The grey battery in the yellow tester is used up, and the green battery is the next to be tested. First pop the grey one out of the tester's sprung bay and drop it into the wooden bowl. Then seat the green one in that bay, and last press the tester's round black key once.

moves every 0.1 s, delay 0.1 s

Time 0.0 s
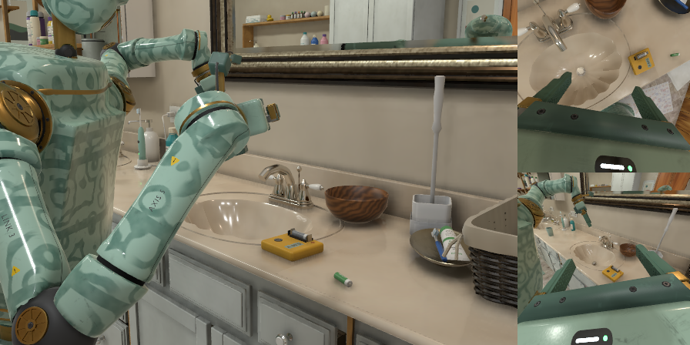C512 R491521462509507599596472493110e442570384 L480536581543590497505494400110e397493623

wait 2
L502499500499499499500
L506498500499498497500
R499499500 L511497501498497495500
R499499500 L516496501497497493500
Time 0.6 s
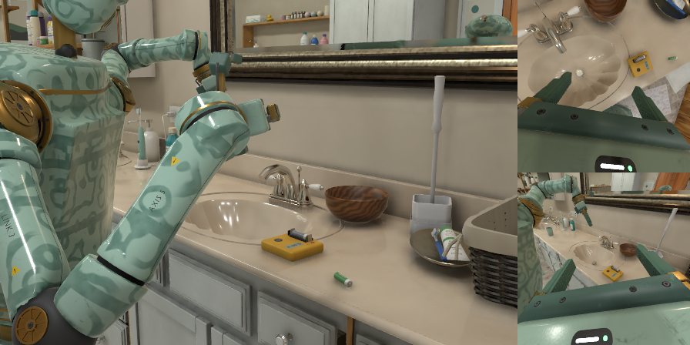C512 R491521462509507599596472493110e442570384 L483535581546588497507492401110e398494624

L520495501495496491500
L523493501494495488500
L527491501494494486500
L530488500493494485500
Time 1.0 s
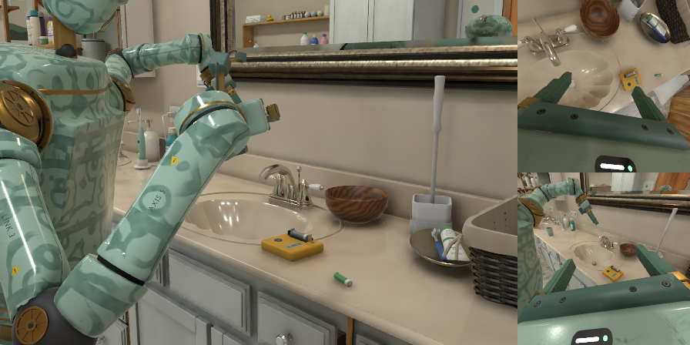C512 R491521462509507599596472493110e442570384 L493533582560579494513483402110e400498625

L533485499491495484500
L535483498490496482500
L536480497490496480500
L536477494489498479500
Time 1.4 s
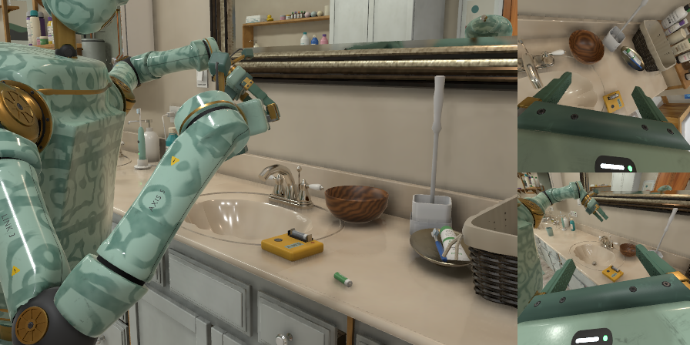C512 R491521462509507599596472493110e442570384 L506527581576564489513468406110e404503627

L535475490488500478500
L533473487488502478500
L529471482488505478500
L526471477489508478500
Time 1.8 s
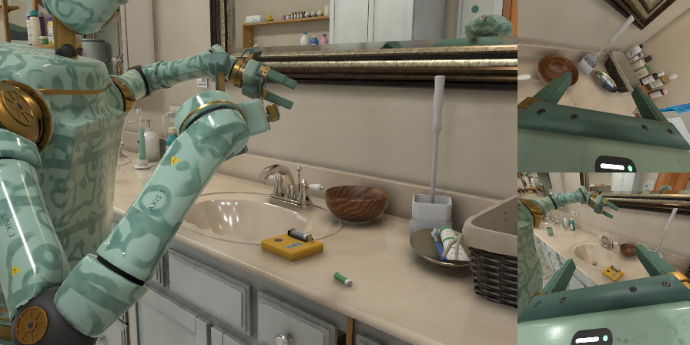C512 R491521462509507599596472493110e442570384 L521516576591535479500450414110e411509628

L521472470490511478500
L515474464491514479500
L508477458493518481500
L502482453495521483500e527512496
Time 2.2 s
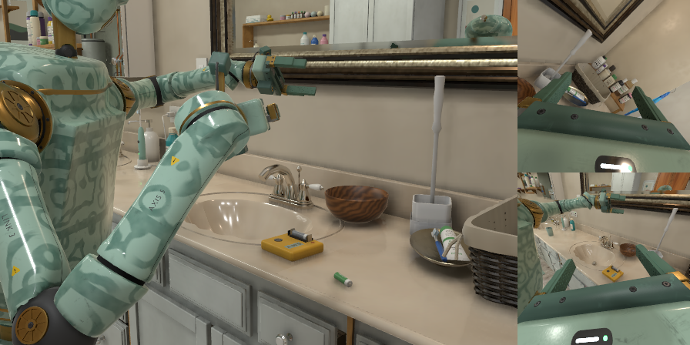C512 R491521462509507599596472493110e442570384 L530504560590499456464443426110e423518627

L496489448497523485500e527509494
L490496444501525488500
L484507442504527491500
L480515444507528493500e528506490
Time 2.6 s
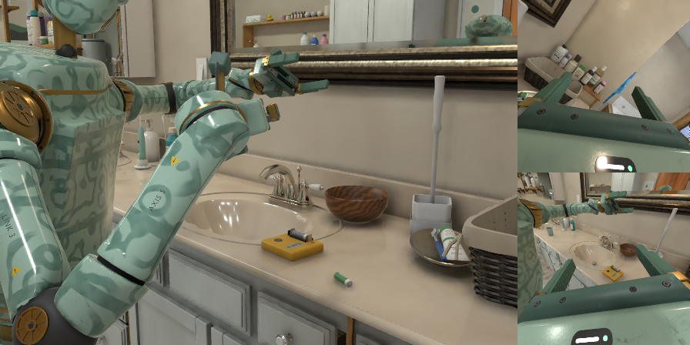C512 R491521462509507599596472493110e442570384 L526503537567485427431452446110e435522624

L477524447511527496500e527503489
L476533452515526499500e526501489
L477541460519523502500e525500488
L481547469521520504500e523498488
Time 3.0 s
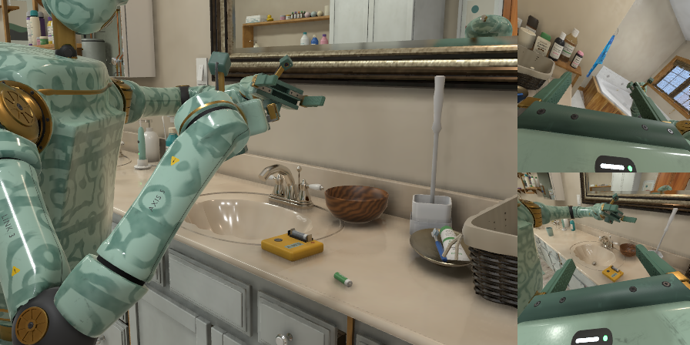C512 R491521462509507599596472493110e442570384 L517514518539497408414462465110e444523621

L486551478523516505500e521495488
L491552487525512505500e520494488
L496552497527508505500e517493489
L502550505527505506500e516492489
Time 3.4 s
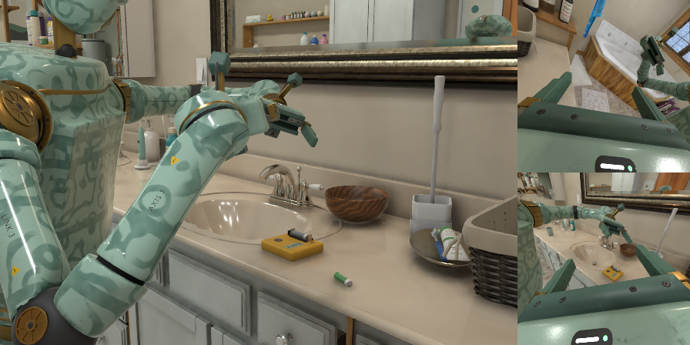C512 R491521462509507599596472493110e442570384 L512539510516536408410467472110e455521615

L506547512527501505500e515491489
L510543517526498504500e514491490
L512537521525496503500e512491491
L514531523524494503500e511491491
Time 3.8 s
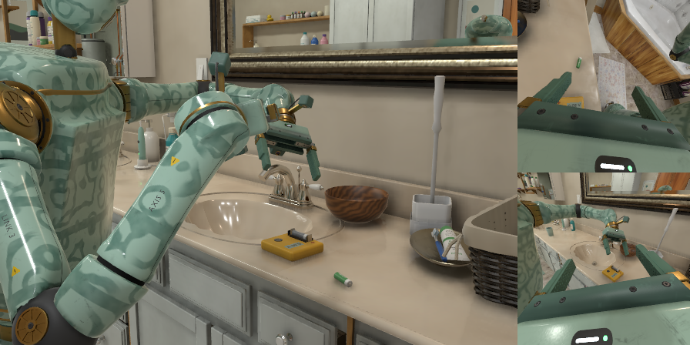C512 R491521462509507599596472493110e442571384 L516556516513565425412473461110e459519612

L514525524522493501500e510490491
L514520524520493500500e509491491
L514515523518493500500e507493493
L513511521515493499500
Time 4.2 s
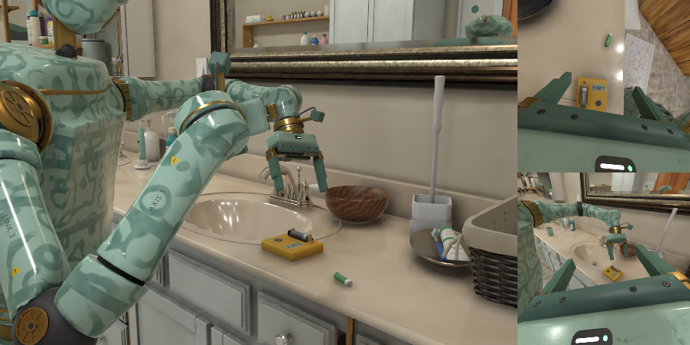C512 R491521462509507599596472493110e442570384 L523567528518587453418488444110e464515607

L511508519512493499500
L509505515510494499500
L506503512508496499500
L504502508505498499500
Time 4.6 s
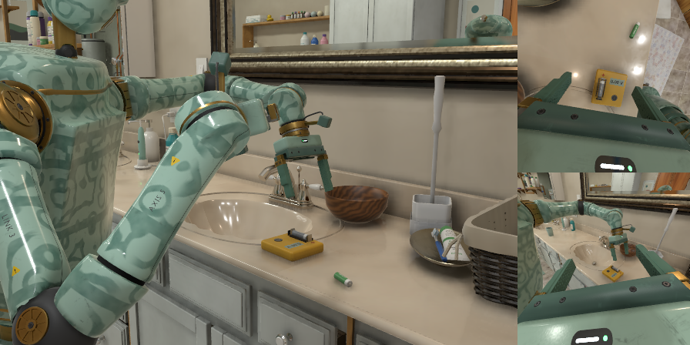C512 R491521462509507599596472493110e442570384 L527570535523592469423498436110e466512605

L502501504503499499500
hold
hold
hold
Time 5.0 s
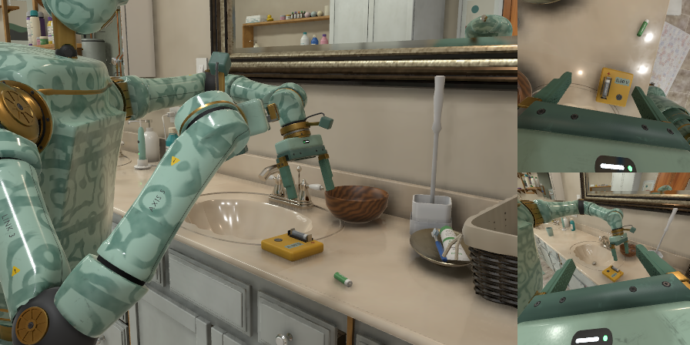C512 R491521462509507599596472493110e442570384 L528571536524593472423500436110e466512605

hold
L499498500
hold
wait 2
L496506499500500500485
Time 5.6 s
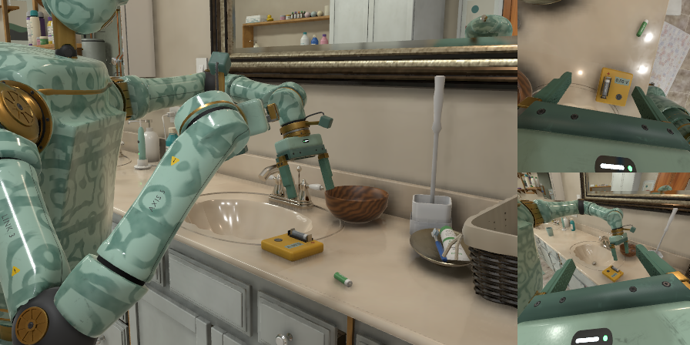C512 R491521462509507599596472493110e442570384 L528570536524593472423500436110e466512605

L492513498500500500460
L488524498500500500460
L486532499499500500460
L490529500499500500461
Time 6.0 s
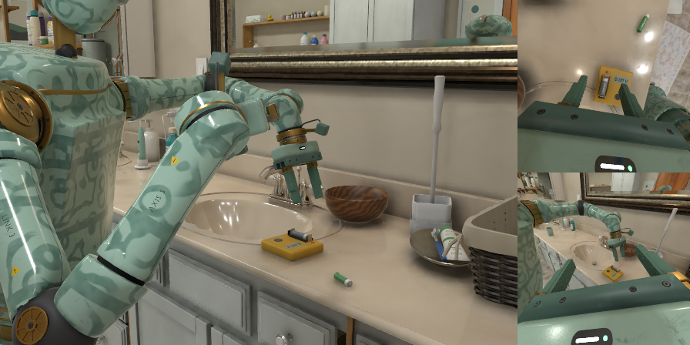C512 R491521462509507599596472493110e442570384 L525576535524593472423500436058e465514606

L495519500
L498509499
hold
hold
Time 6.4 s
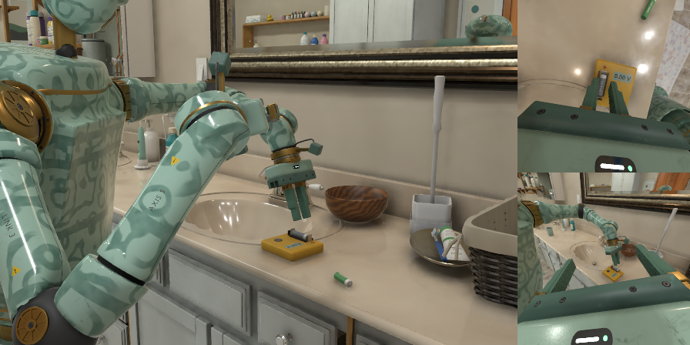C512 R491521462509507599596472493110e442570384 L522585535524593471423499436019e465519607

hold
L501504499
L502508499501501500500
L502513499
L501515499
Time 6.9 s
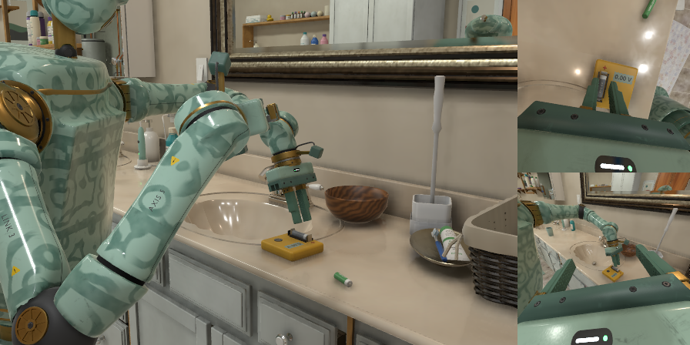C512 R491521462509507599596472493110e442570384 L523588534524593471423500436019e466520605

L500513499500500499500
L500510499
L499508500
L499506500
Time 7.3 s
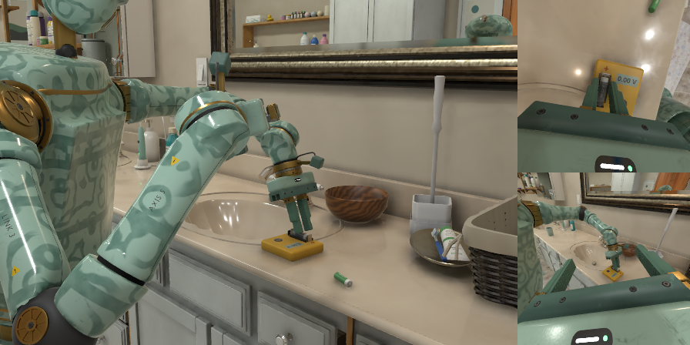C512 R491521462509507599596472493110e442570384 L523593534524593471423500436019e466523605

L500503500
hold
hold
L500501500500500500481
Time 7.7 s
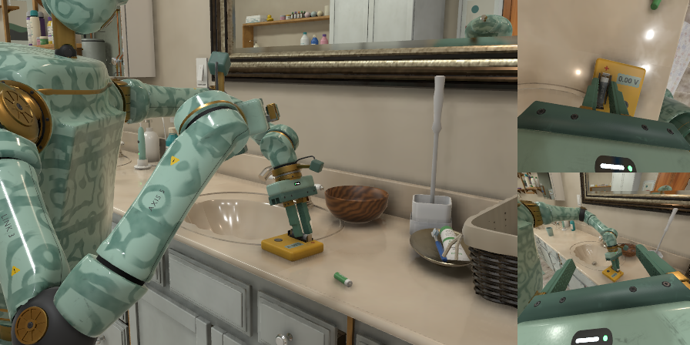C512 R491521462509507599596472493110e442570384 L523594534524593471423500436020e466523605

hold
hold
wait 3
L500500501498500498500
L500498501495500495500
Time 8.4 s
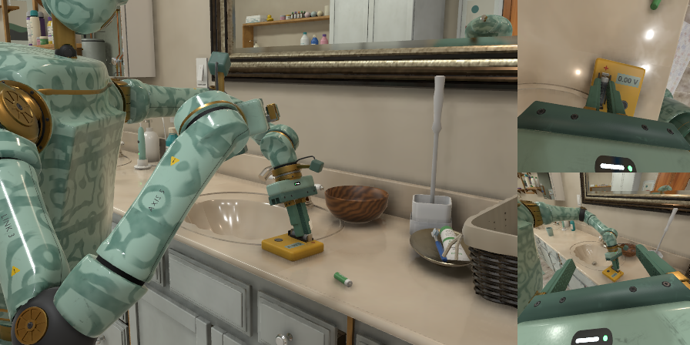C512 R491521462509507599596472493110e442570384 L523594534524593471423500436012e466524605

L499497501492500493500
L499496501491500492500
L499493501491500492500
L499489501492500493500
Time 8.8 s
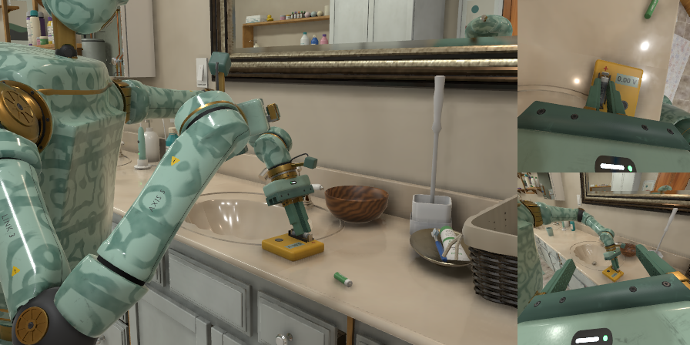C512 R491521462509507599596472493110e442570384 L523593534533586461423501436012e459526611

L499485501494500495500
L500480502
L504471507498499499500
L509463513499497500500
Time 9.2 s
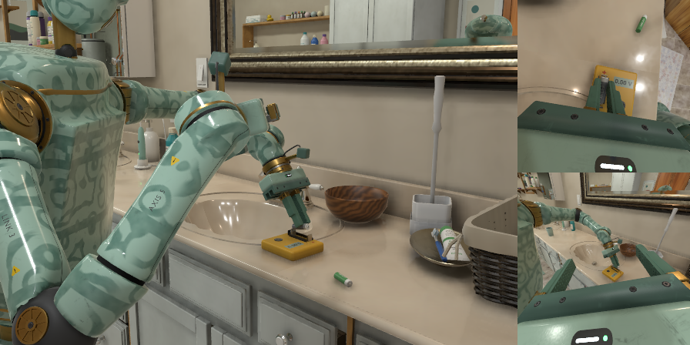C512 R491521462509507599596472493110e442570384 L523587535538580455423501436012e456526613

L517464525501491501500
L525470535501486501500
L529478541501483502500e496488503
L531486545502482502500e500490500
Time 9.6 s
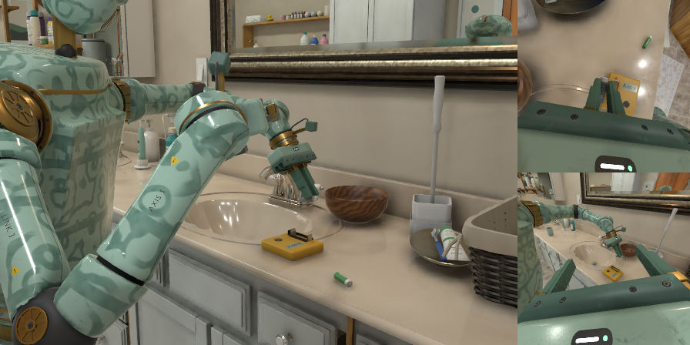C512 R491521462509507599596472493110e442570384 L532572547544581461434500425012e453519616

L532492546502482502500
L532498546502481502500
L532505546501481501500
L532510546501481501500
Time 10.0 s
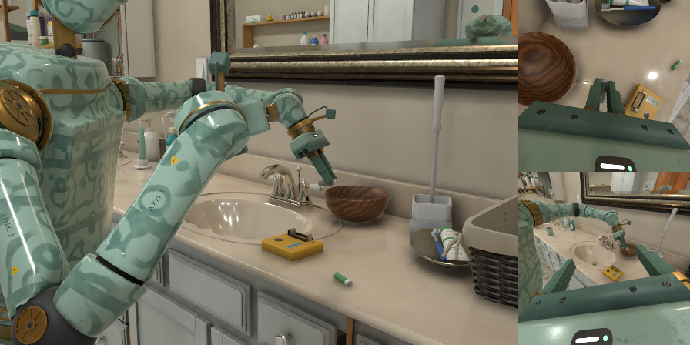C512 R491521462509507599596472493110e442570384 L546569567550583476456500410012e455518615

L530517544502482502500
L528524541502484501500
L522532533501490500500
L516536524501495500500
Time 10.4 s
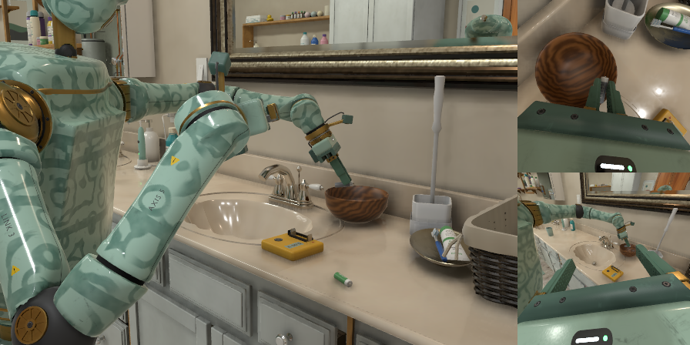C512 R491521462510507599596472493110e442570384 L559578585552585489479500402012e461522610

L509530514
L503520505
L500510501
L499503500500499500500
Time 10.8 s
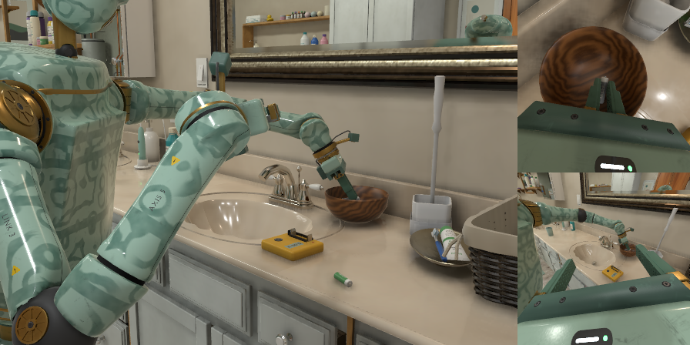C512 R491521462509507599596472493110e442570384 L562589590552585491482500402012e463527607

hold
hold
L500500499500501500519
hold
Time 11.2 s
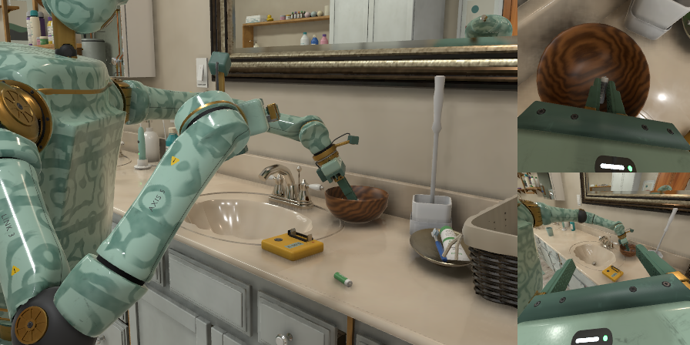C512 R491521462509507599596472493110e442570384 L562589590552585491482500402012e464527607

hold
L499499500
hold
hold
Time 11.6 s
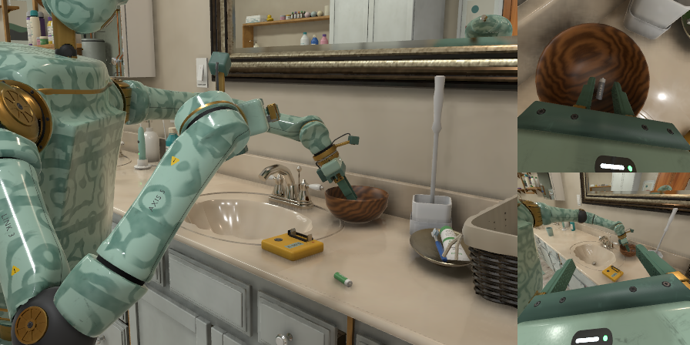C512 R491521462509507599596472493110e442570384 L562589590552585491482500402031e464527607

hold
L499493499
L499484496
L497473487500501500500
L495467476500503500500e498481503
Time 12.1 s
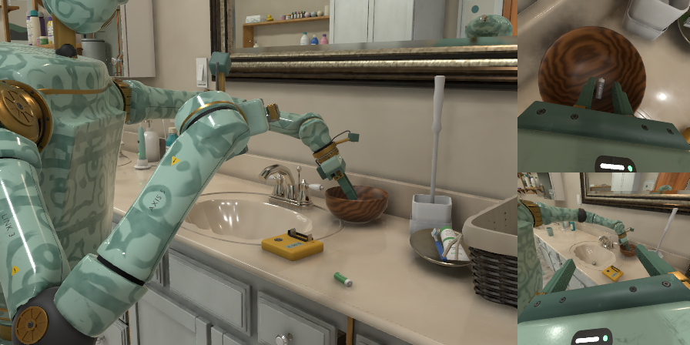C512 R491521462509507599596472493110e442570384 L562586589552585491482500402031e463525608

L492468463500507500500
L490473453500511501500
L489479448500515502500
L489484446501517502500
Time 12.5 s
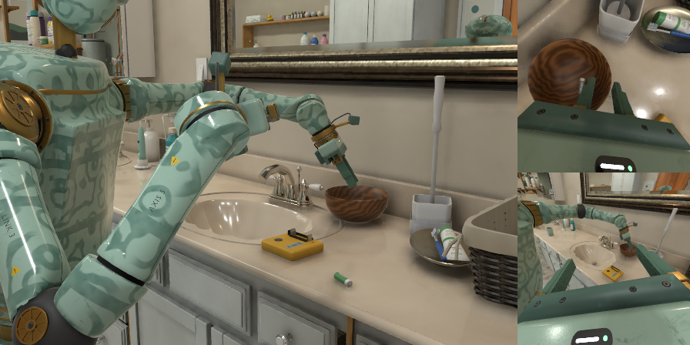C512 R491521462509507599596472493110e442570384 L558572572550585485470501405031e464518607

L488489445501518502500
L488492444500518501500
L488495444500518501500
L488497444500518502500
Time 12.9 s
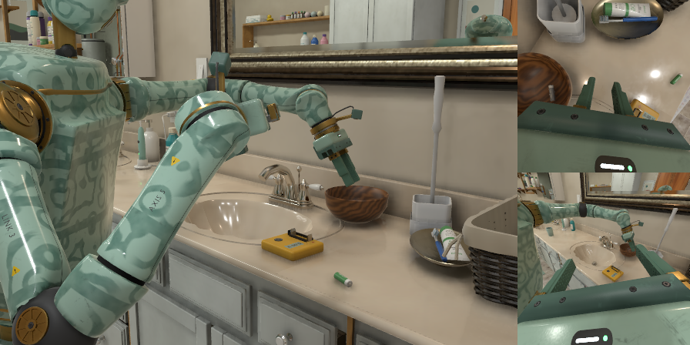C512 R491521462509507599596472493110e442570384 L553568548543586473446501416031e470516601

L487500444501518502500
L487503444501518501500
L487506445500518501500e517500474
L488508446500517501500
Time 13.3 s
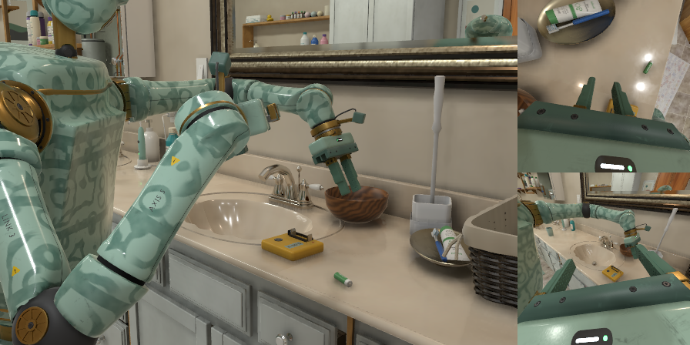C512 R491521462509507599596472493110e442570384 L548569524532588465425501433031e477516591

L488511447501517501500
L487516448501516501500
L488521450501513500500
L489526455500510500500
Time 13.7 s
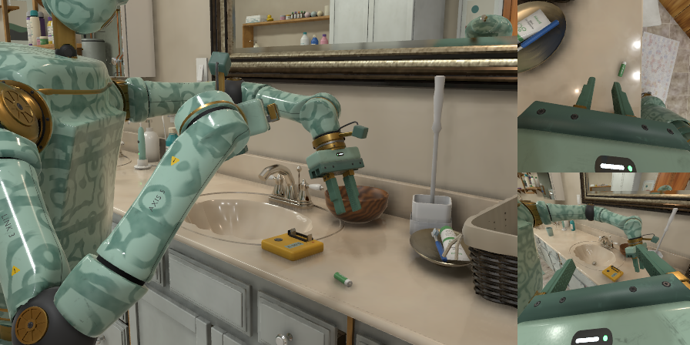C512 R491521462509507599596472493110e442570384 L543574504522589460413500451031e483518580

L492532464500506500500
L494535473
L496529485
L498520495
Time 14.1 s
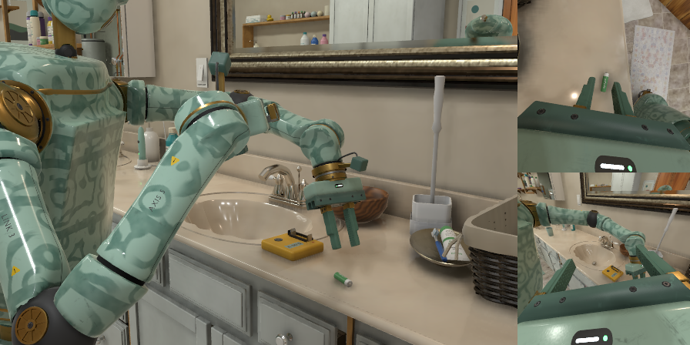C512 R491521462509507599596472493110e442570384 L539589487518589458408500461031e487527566

L499510500
hold
hold
L501504498
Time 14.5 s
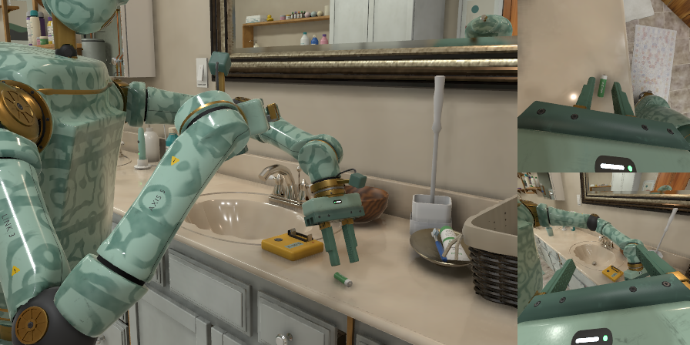C512 R491521462509507599596472493110e442570384 L539593486518589458408500460031e486529566

L501510495500499500500
L500513496
L500513498
L500511500
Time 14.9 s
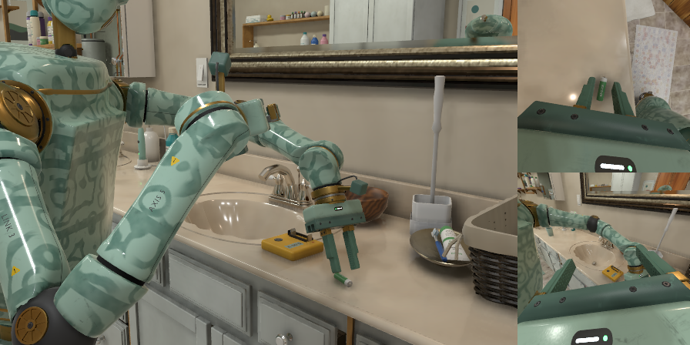C512 R491521462509507599596472493110e442570384 L540596485518589458409500459031e487531564

L500508500
L499504500
hold
hold
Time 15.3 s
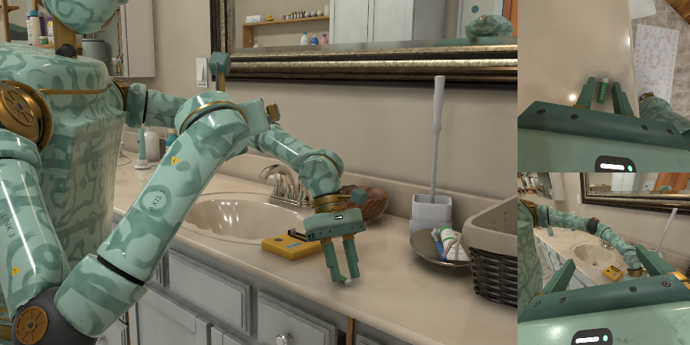C512 R491521462509507599596472493110e442570384 L540600484519589458409500459031e486533563

L500499501
L500499501500500500469
L500499500
hold
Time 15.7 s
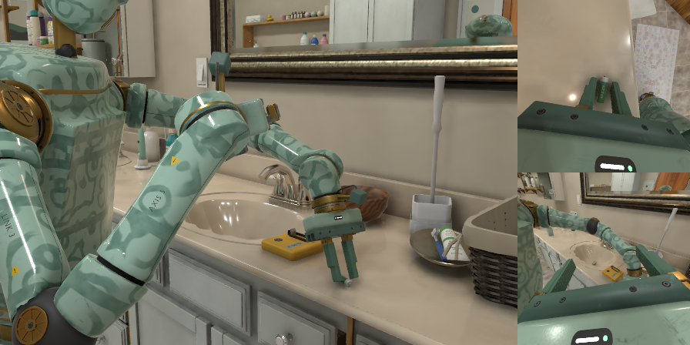C512 R491521462509507599596472493110e442570384 L540600485519589458409500459013e486533563

hold
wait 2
L499494502
L497487506
L494480516500498500500
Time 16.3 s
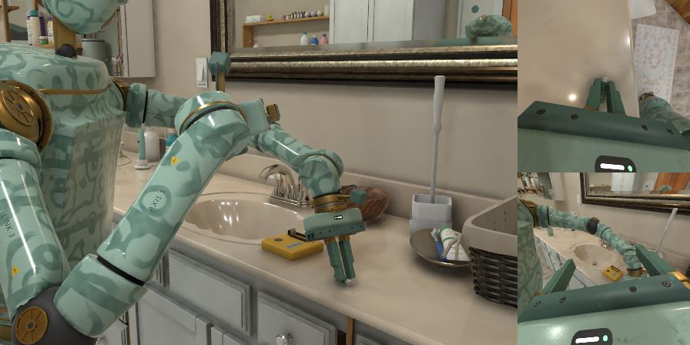C512 R491521462509507599596472493110e442570384 L540599485519589458409500459012e486533564

L490476527500497500500
L487477537500494500500
L485481544500492501500
L484484547500491501500
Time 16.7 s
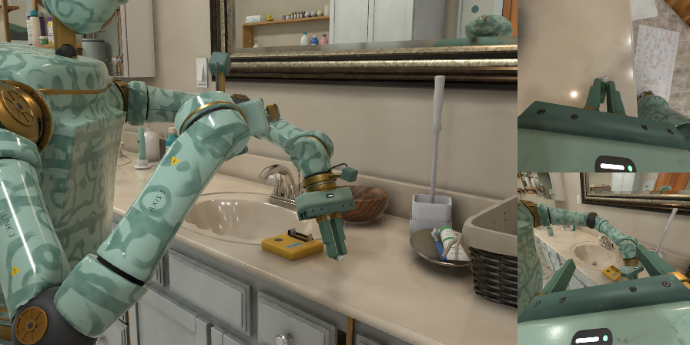C512 R491521462509507599596472493110e442570384 L535589498522589460412501453012e482525581

L483487548500490501500
L483491549501490501500
L483494549501490501500
L484498546500492501500
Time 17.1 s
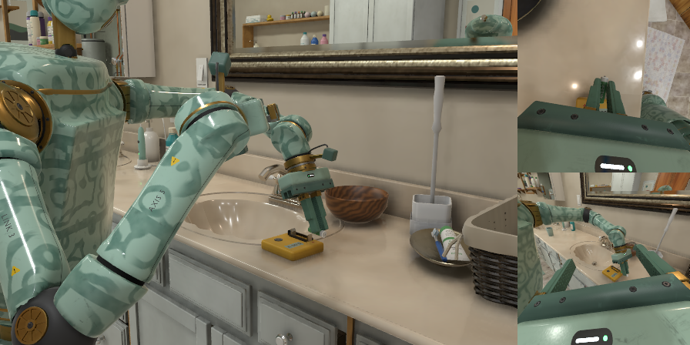C512 R491521462509507599596472493110e442570384 L529585516527589463418500442012e474522595

L485503541500495500500e474496529
L489507529
L494507516
L498505506
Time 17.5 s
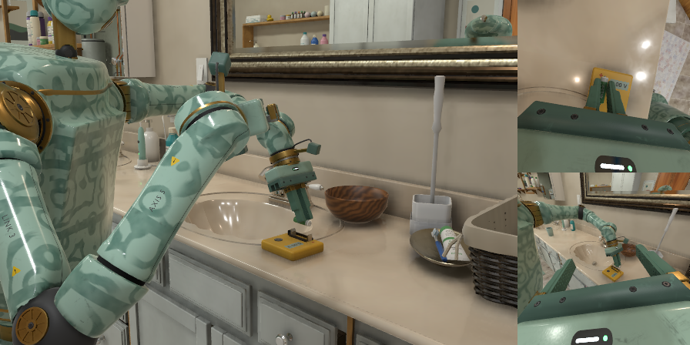C512 R491521462509507599596472493110e443571384 L523586533530589465423500436012e463521608

hold
hold
hold
L500504501
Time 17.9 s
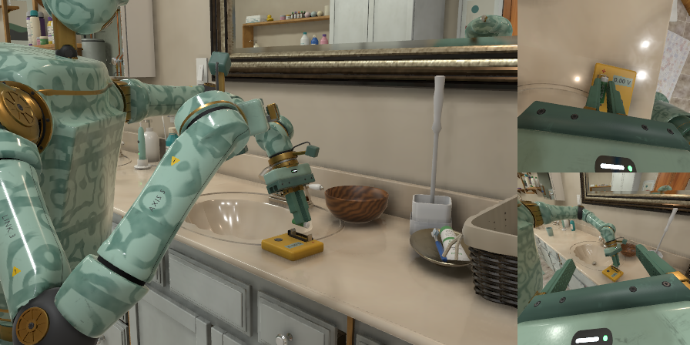C512 R491521462509507599596472493110e443570384 L523587534529589465423500436012e463521609

L500508501500499501500
L500509501
L499508500
L499508500
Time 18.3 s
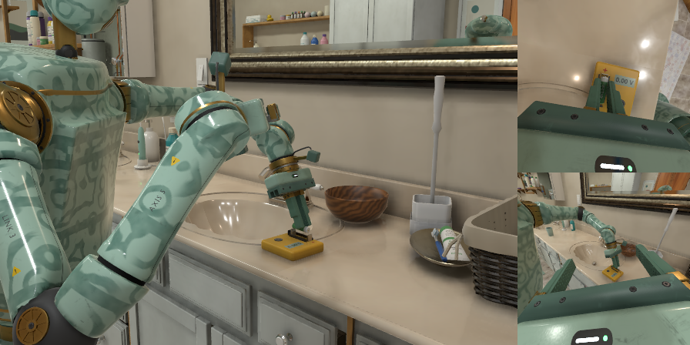C512 R491521462509507599596472493110e443571384 L523591534529589466424499435012e463523608

L499508500
L500508501
L500509500
hold
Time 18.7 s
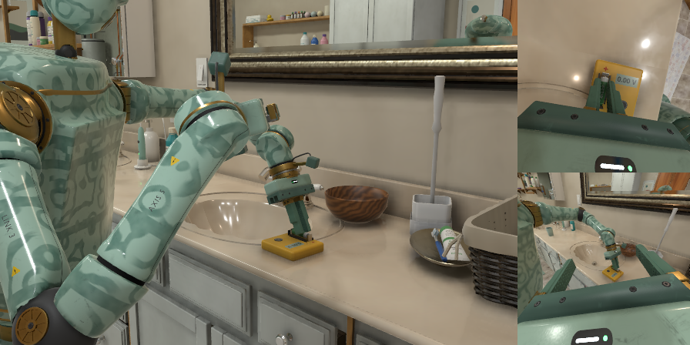C512 R491521462509507599596472493110e442571384 L523594534529589465424499435012e463524608

L499500500500500499510
L499500500500500499508
hold
hold
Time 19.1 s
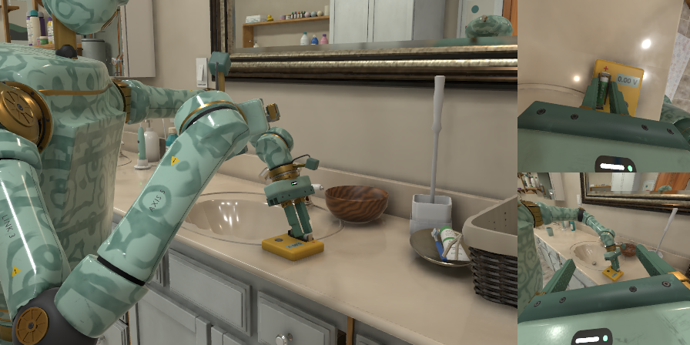C512 R491521462509507599596472493110e443570384 L523594534530589465424500435020e463525608

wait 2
L500495501
L499491501
L499488500
L500489500
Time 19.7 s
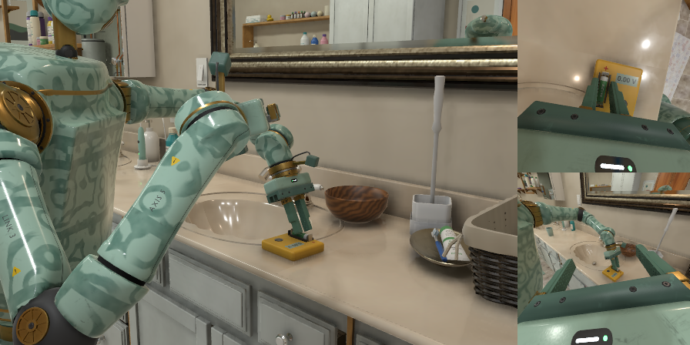C512 R491521462509507599596472493110e443571384 L523591535530589465424500435020e463524608

L500493500
hold
hold
L500499500500500500480
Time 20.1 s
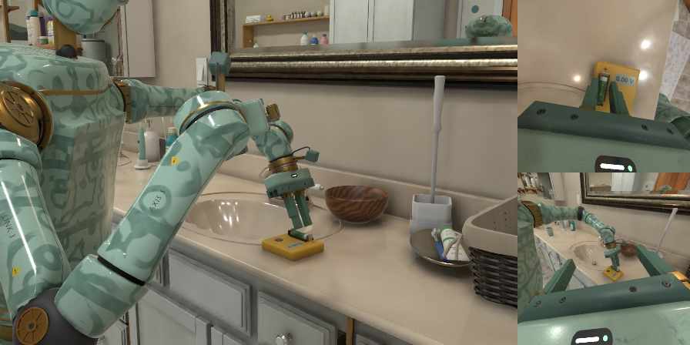C512 R491521462509507599596472493110e443571384 L523590535529589465424500435020e462523609

hold
hold
hold
L499500500
L499502500
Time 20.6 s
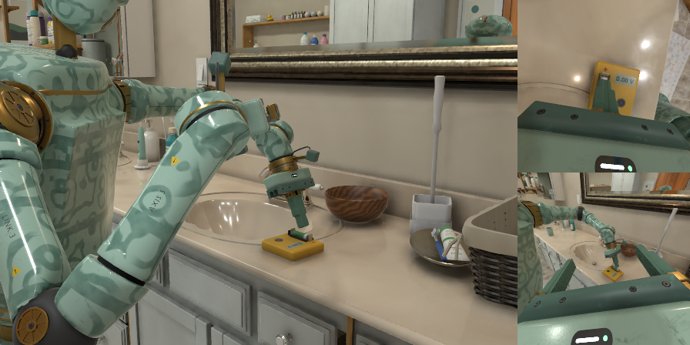C512 R491521462509507599596472493110e443571384 L523590535529589466424500435000e462523609

L499505500
L500507500
L500506500
L499503500
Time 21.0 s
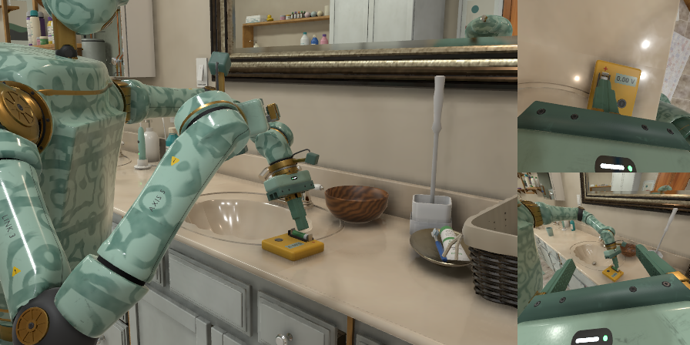C512 R491521462509507599596472493110e443571384 L523592535529589465424500435000e463524608

hold
hold
L497495499
L494490498500499500500
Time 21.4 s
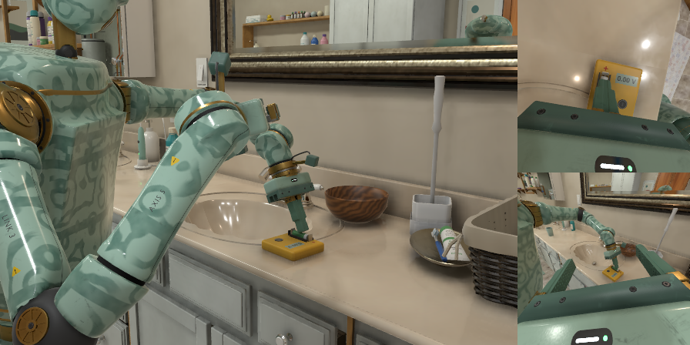C512 R491521462509507599596472493110e443571384 L522592535529589465424500435000e462524609

L487488497500495500500
L480491496500490500500
L477498496500485500500
L478505495500484500500
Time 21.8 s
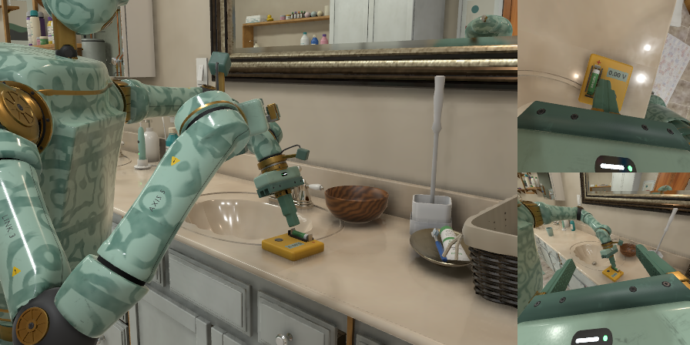C512 R491521462509507599596472493110e443570384 L516588533533589469431500427000e461523610

L483511496500488501500
L490514498500493500500
L495513499500497500500
L498510500
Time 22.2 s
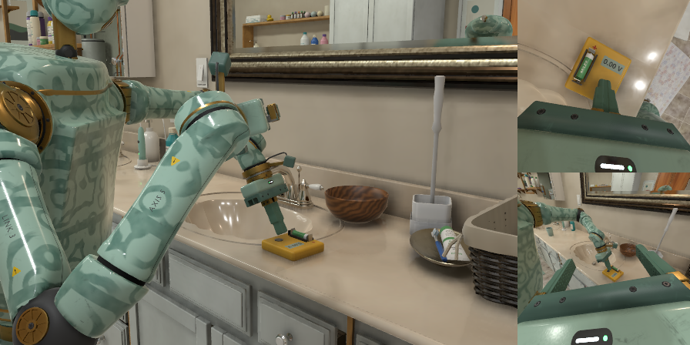C512 R491521462509507599596472493110e443571384 L510594532537589474444500417000e460526610

L500508500e502500498
L500506500
hold
L499503500
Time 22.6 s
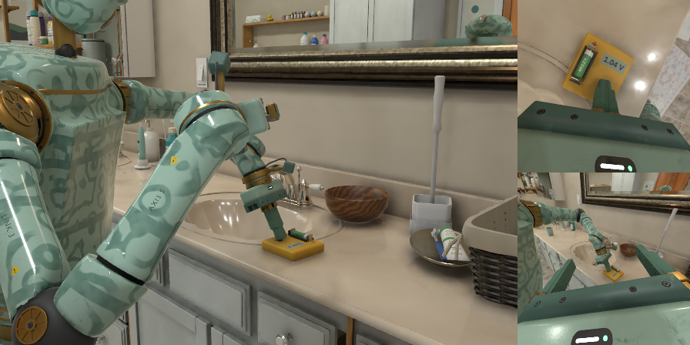C512 R491521462509507599596472493110e442570384 L510596532538589474443500418000e461526610

hold
hold
L499496501
L499487502500500501511
L497472505500500500500
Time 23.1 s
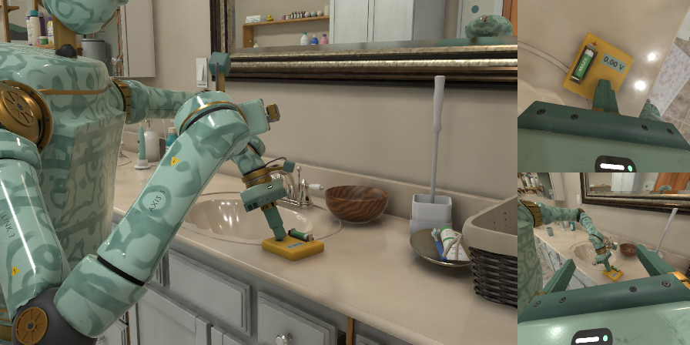C512 R491521462509507599596472493110e442570384 L510594532537589474443500418000e461526610

L495460510500500500540
L492456517500500500540
L490456522500500500540
L488460526500500500540
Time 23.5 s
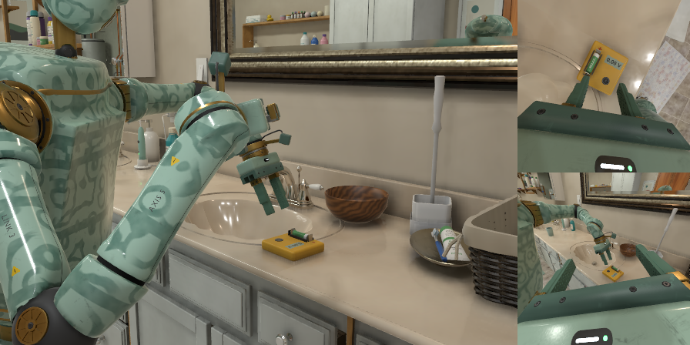C512 R491521462509507599596472493110e442570384 L507576539538589474444500417081e452518617

L488465526500500501529
L490474521
L493484514
L497493507
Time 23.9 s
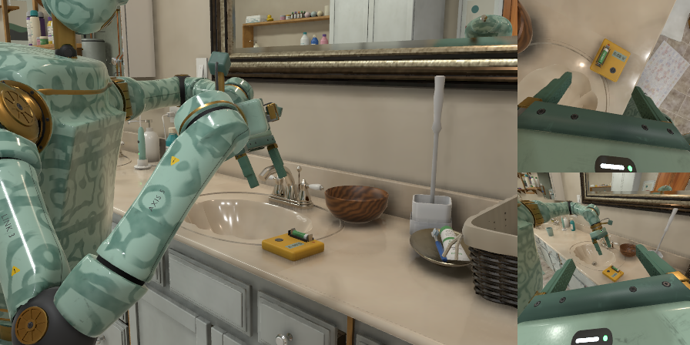C512 R491521462509507599596472493110e442570384 L503565547537589474444500417110e443515621

hold
hold
hold
hold
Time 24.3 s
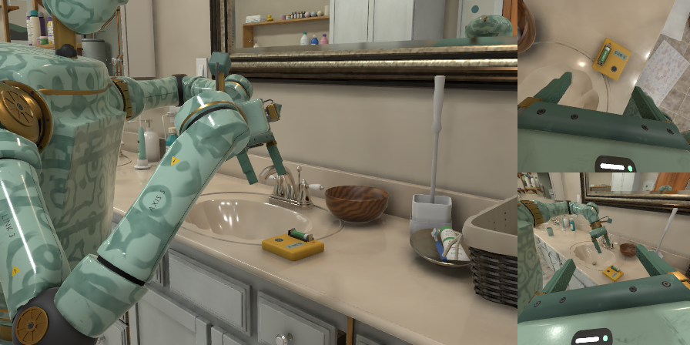C512 R491521462509507599596472493110e442570384 L503564548537589474444500417110e441515622

hold
hold
hold
hold
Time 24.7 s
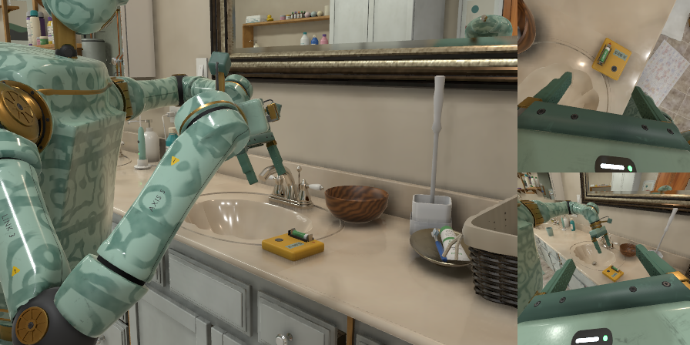C512 R491521462509507599596472493110e442570384 L503564548537589474444500417110e441515622

done
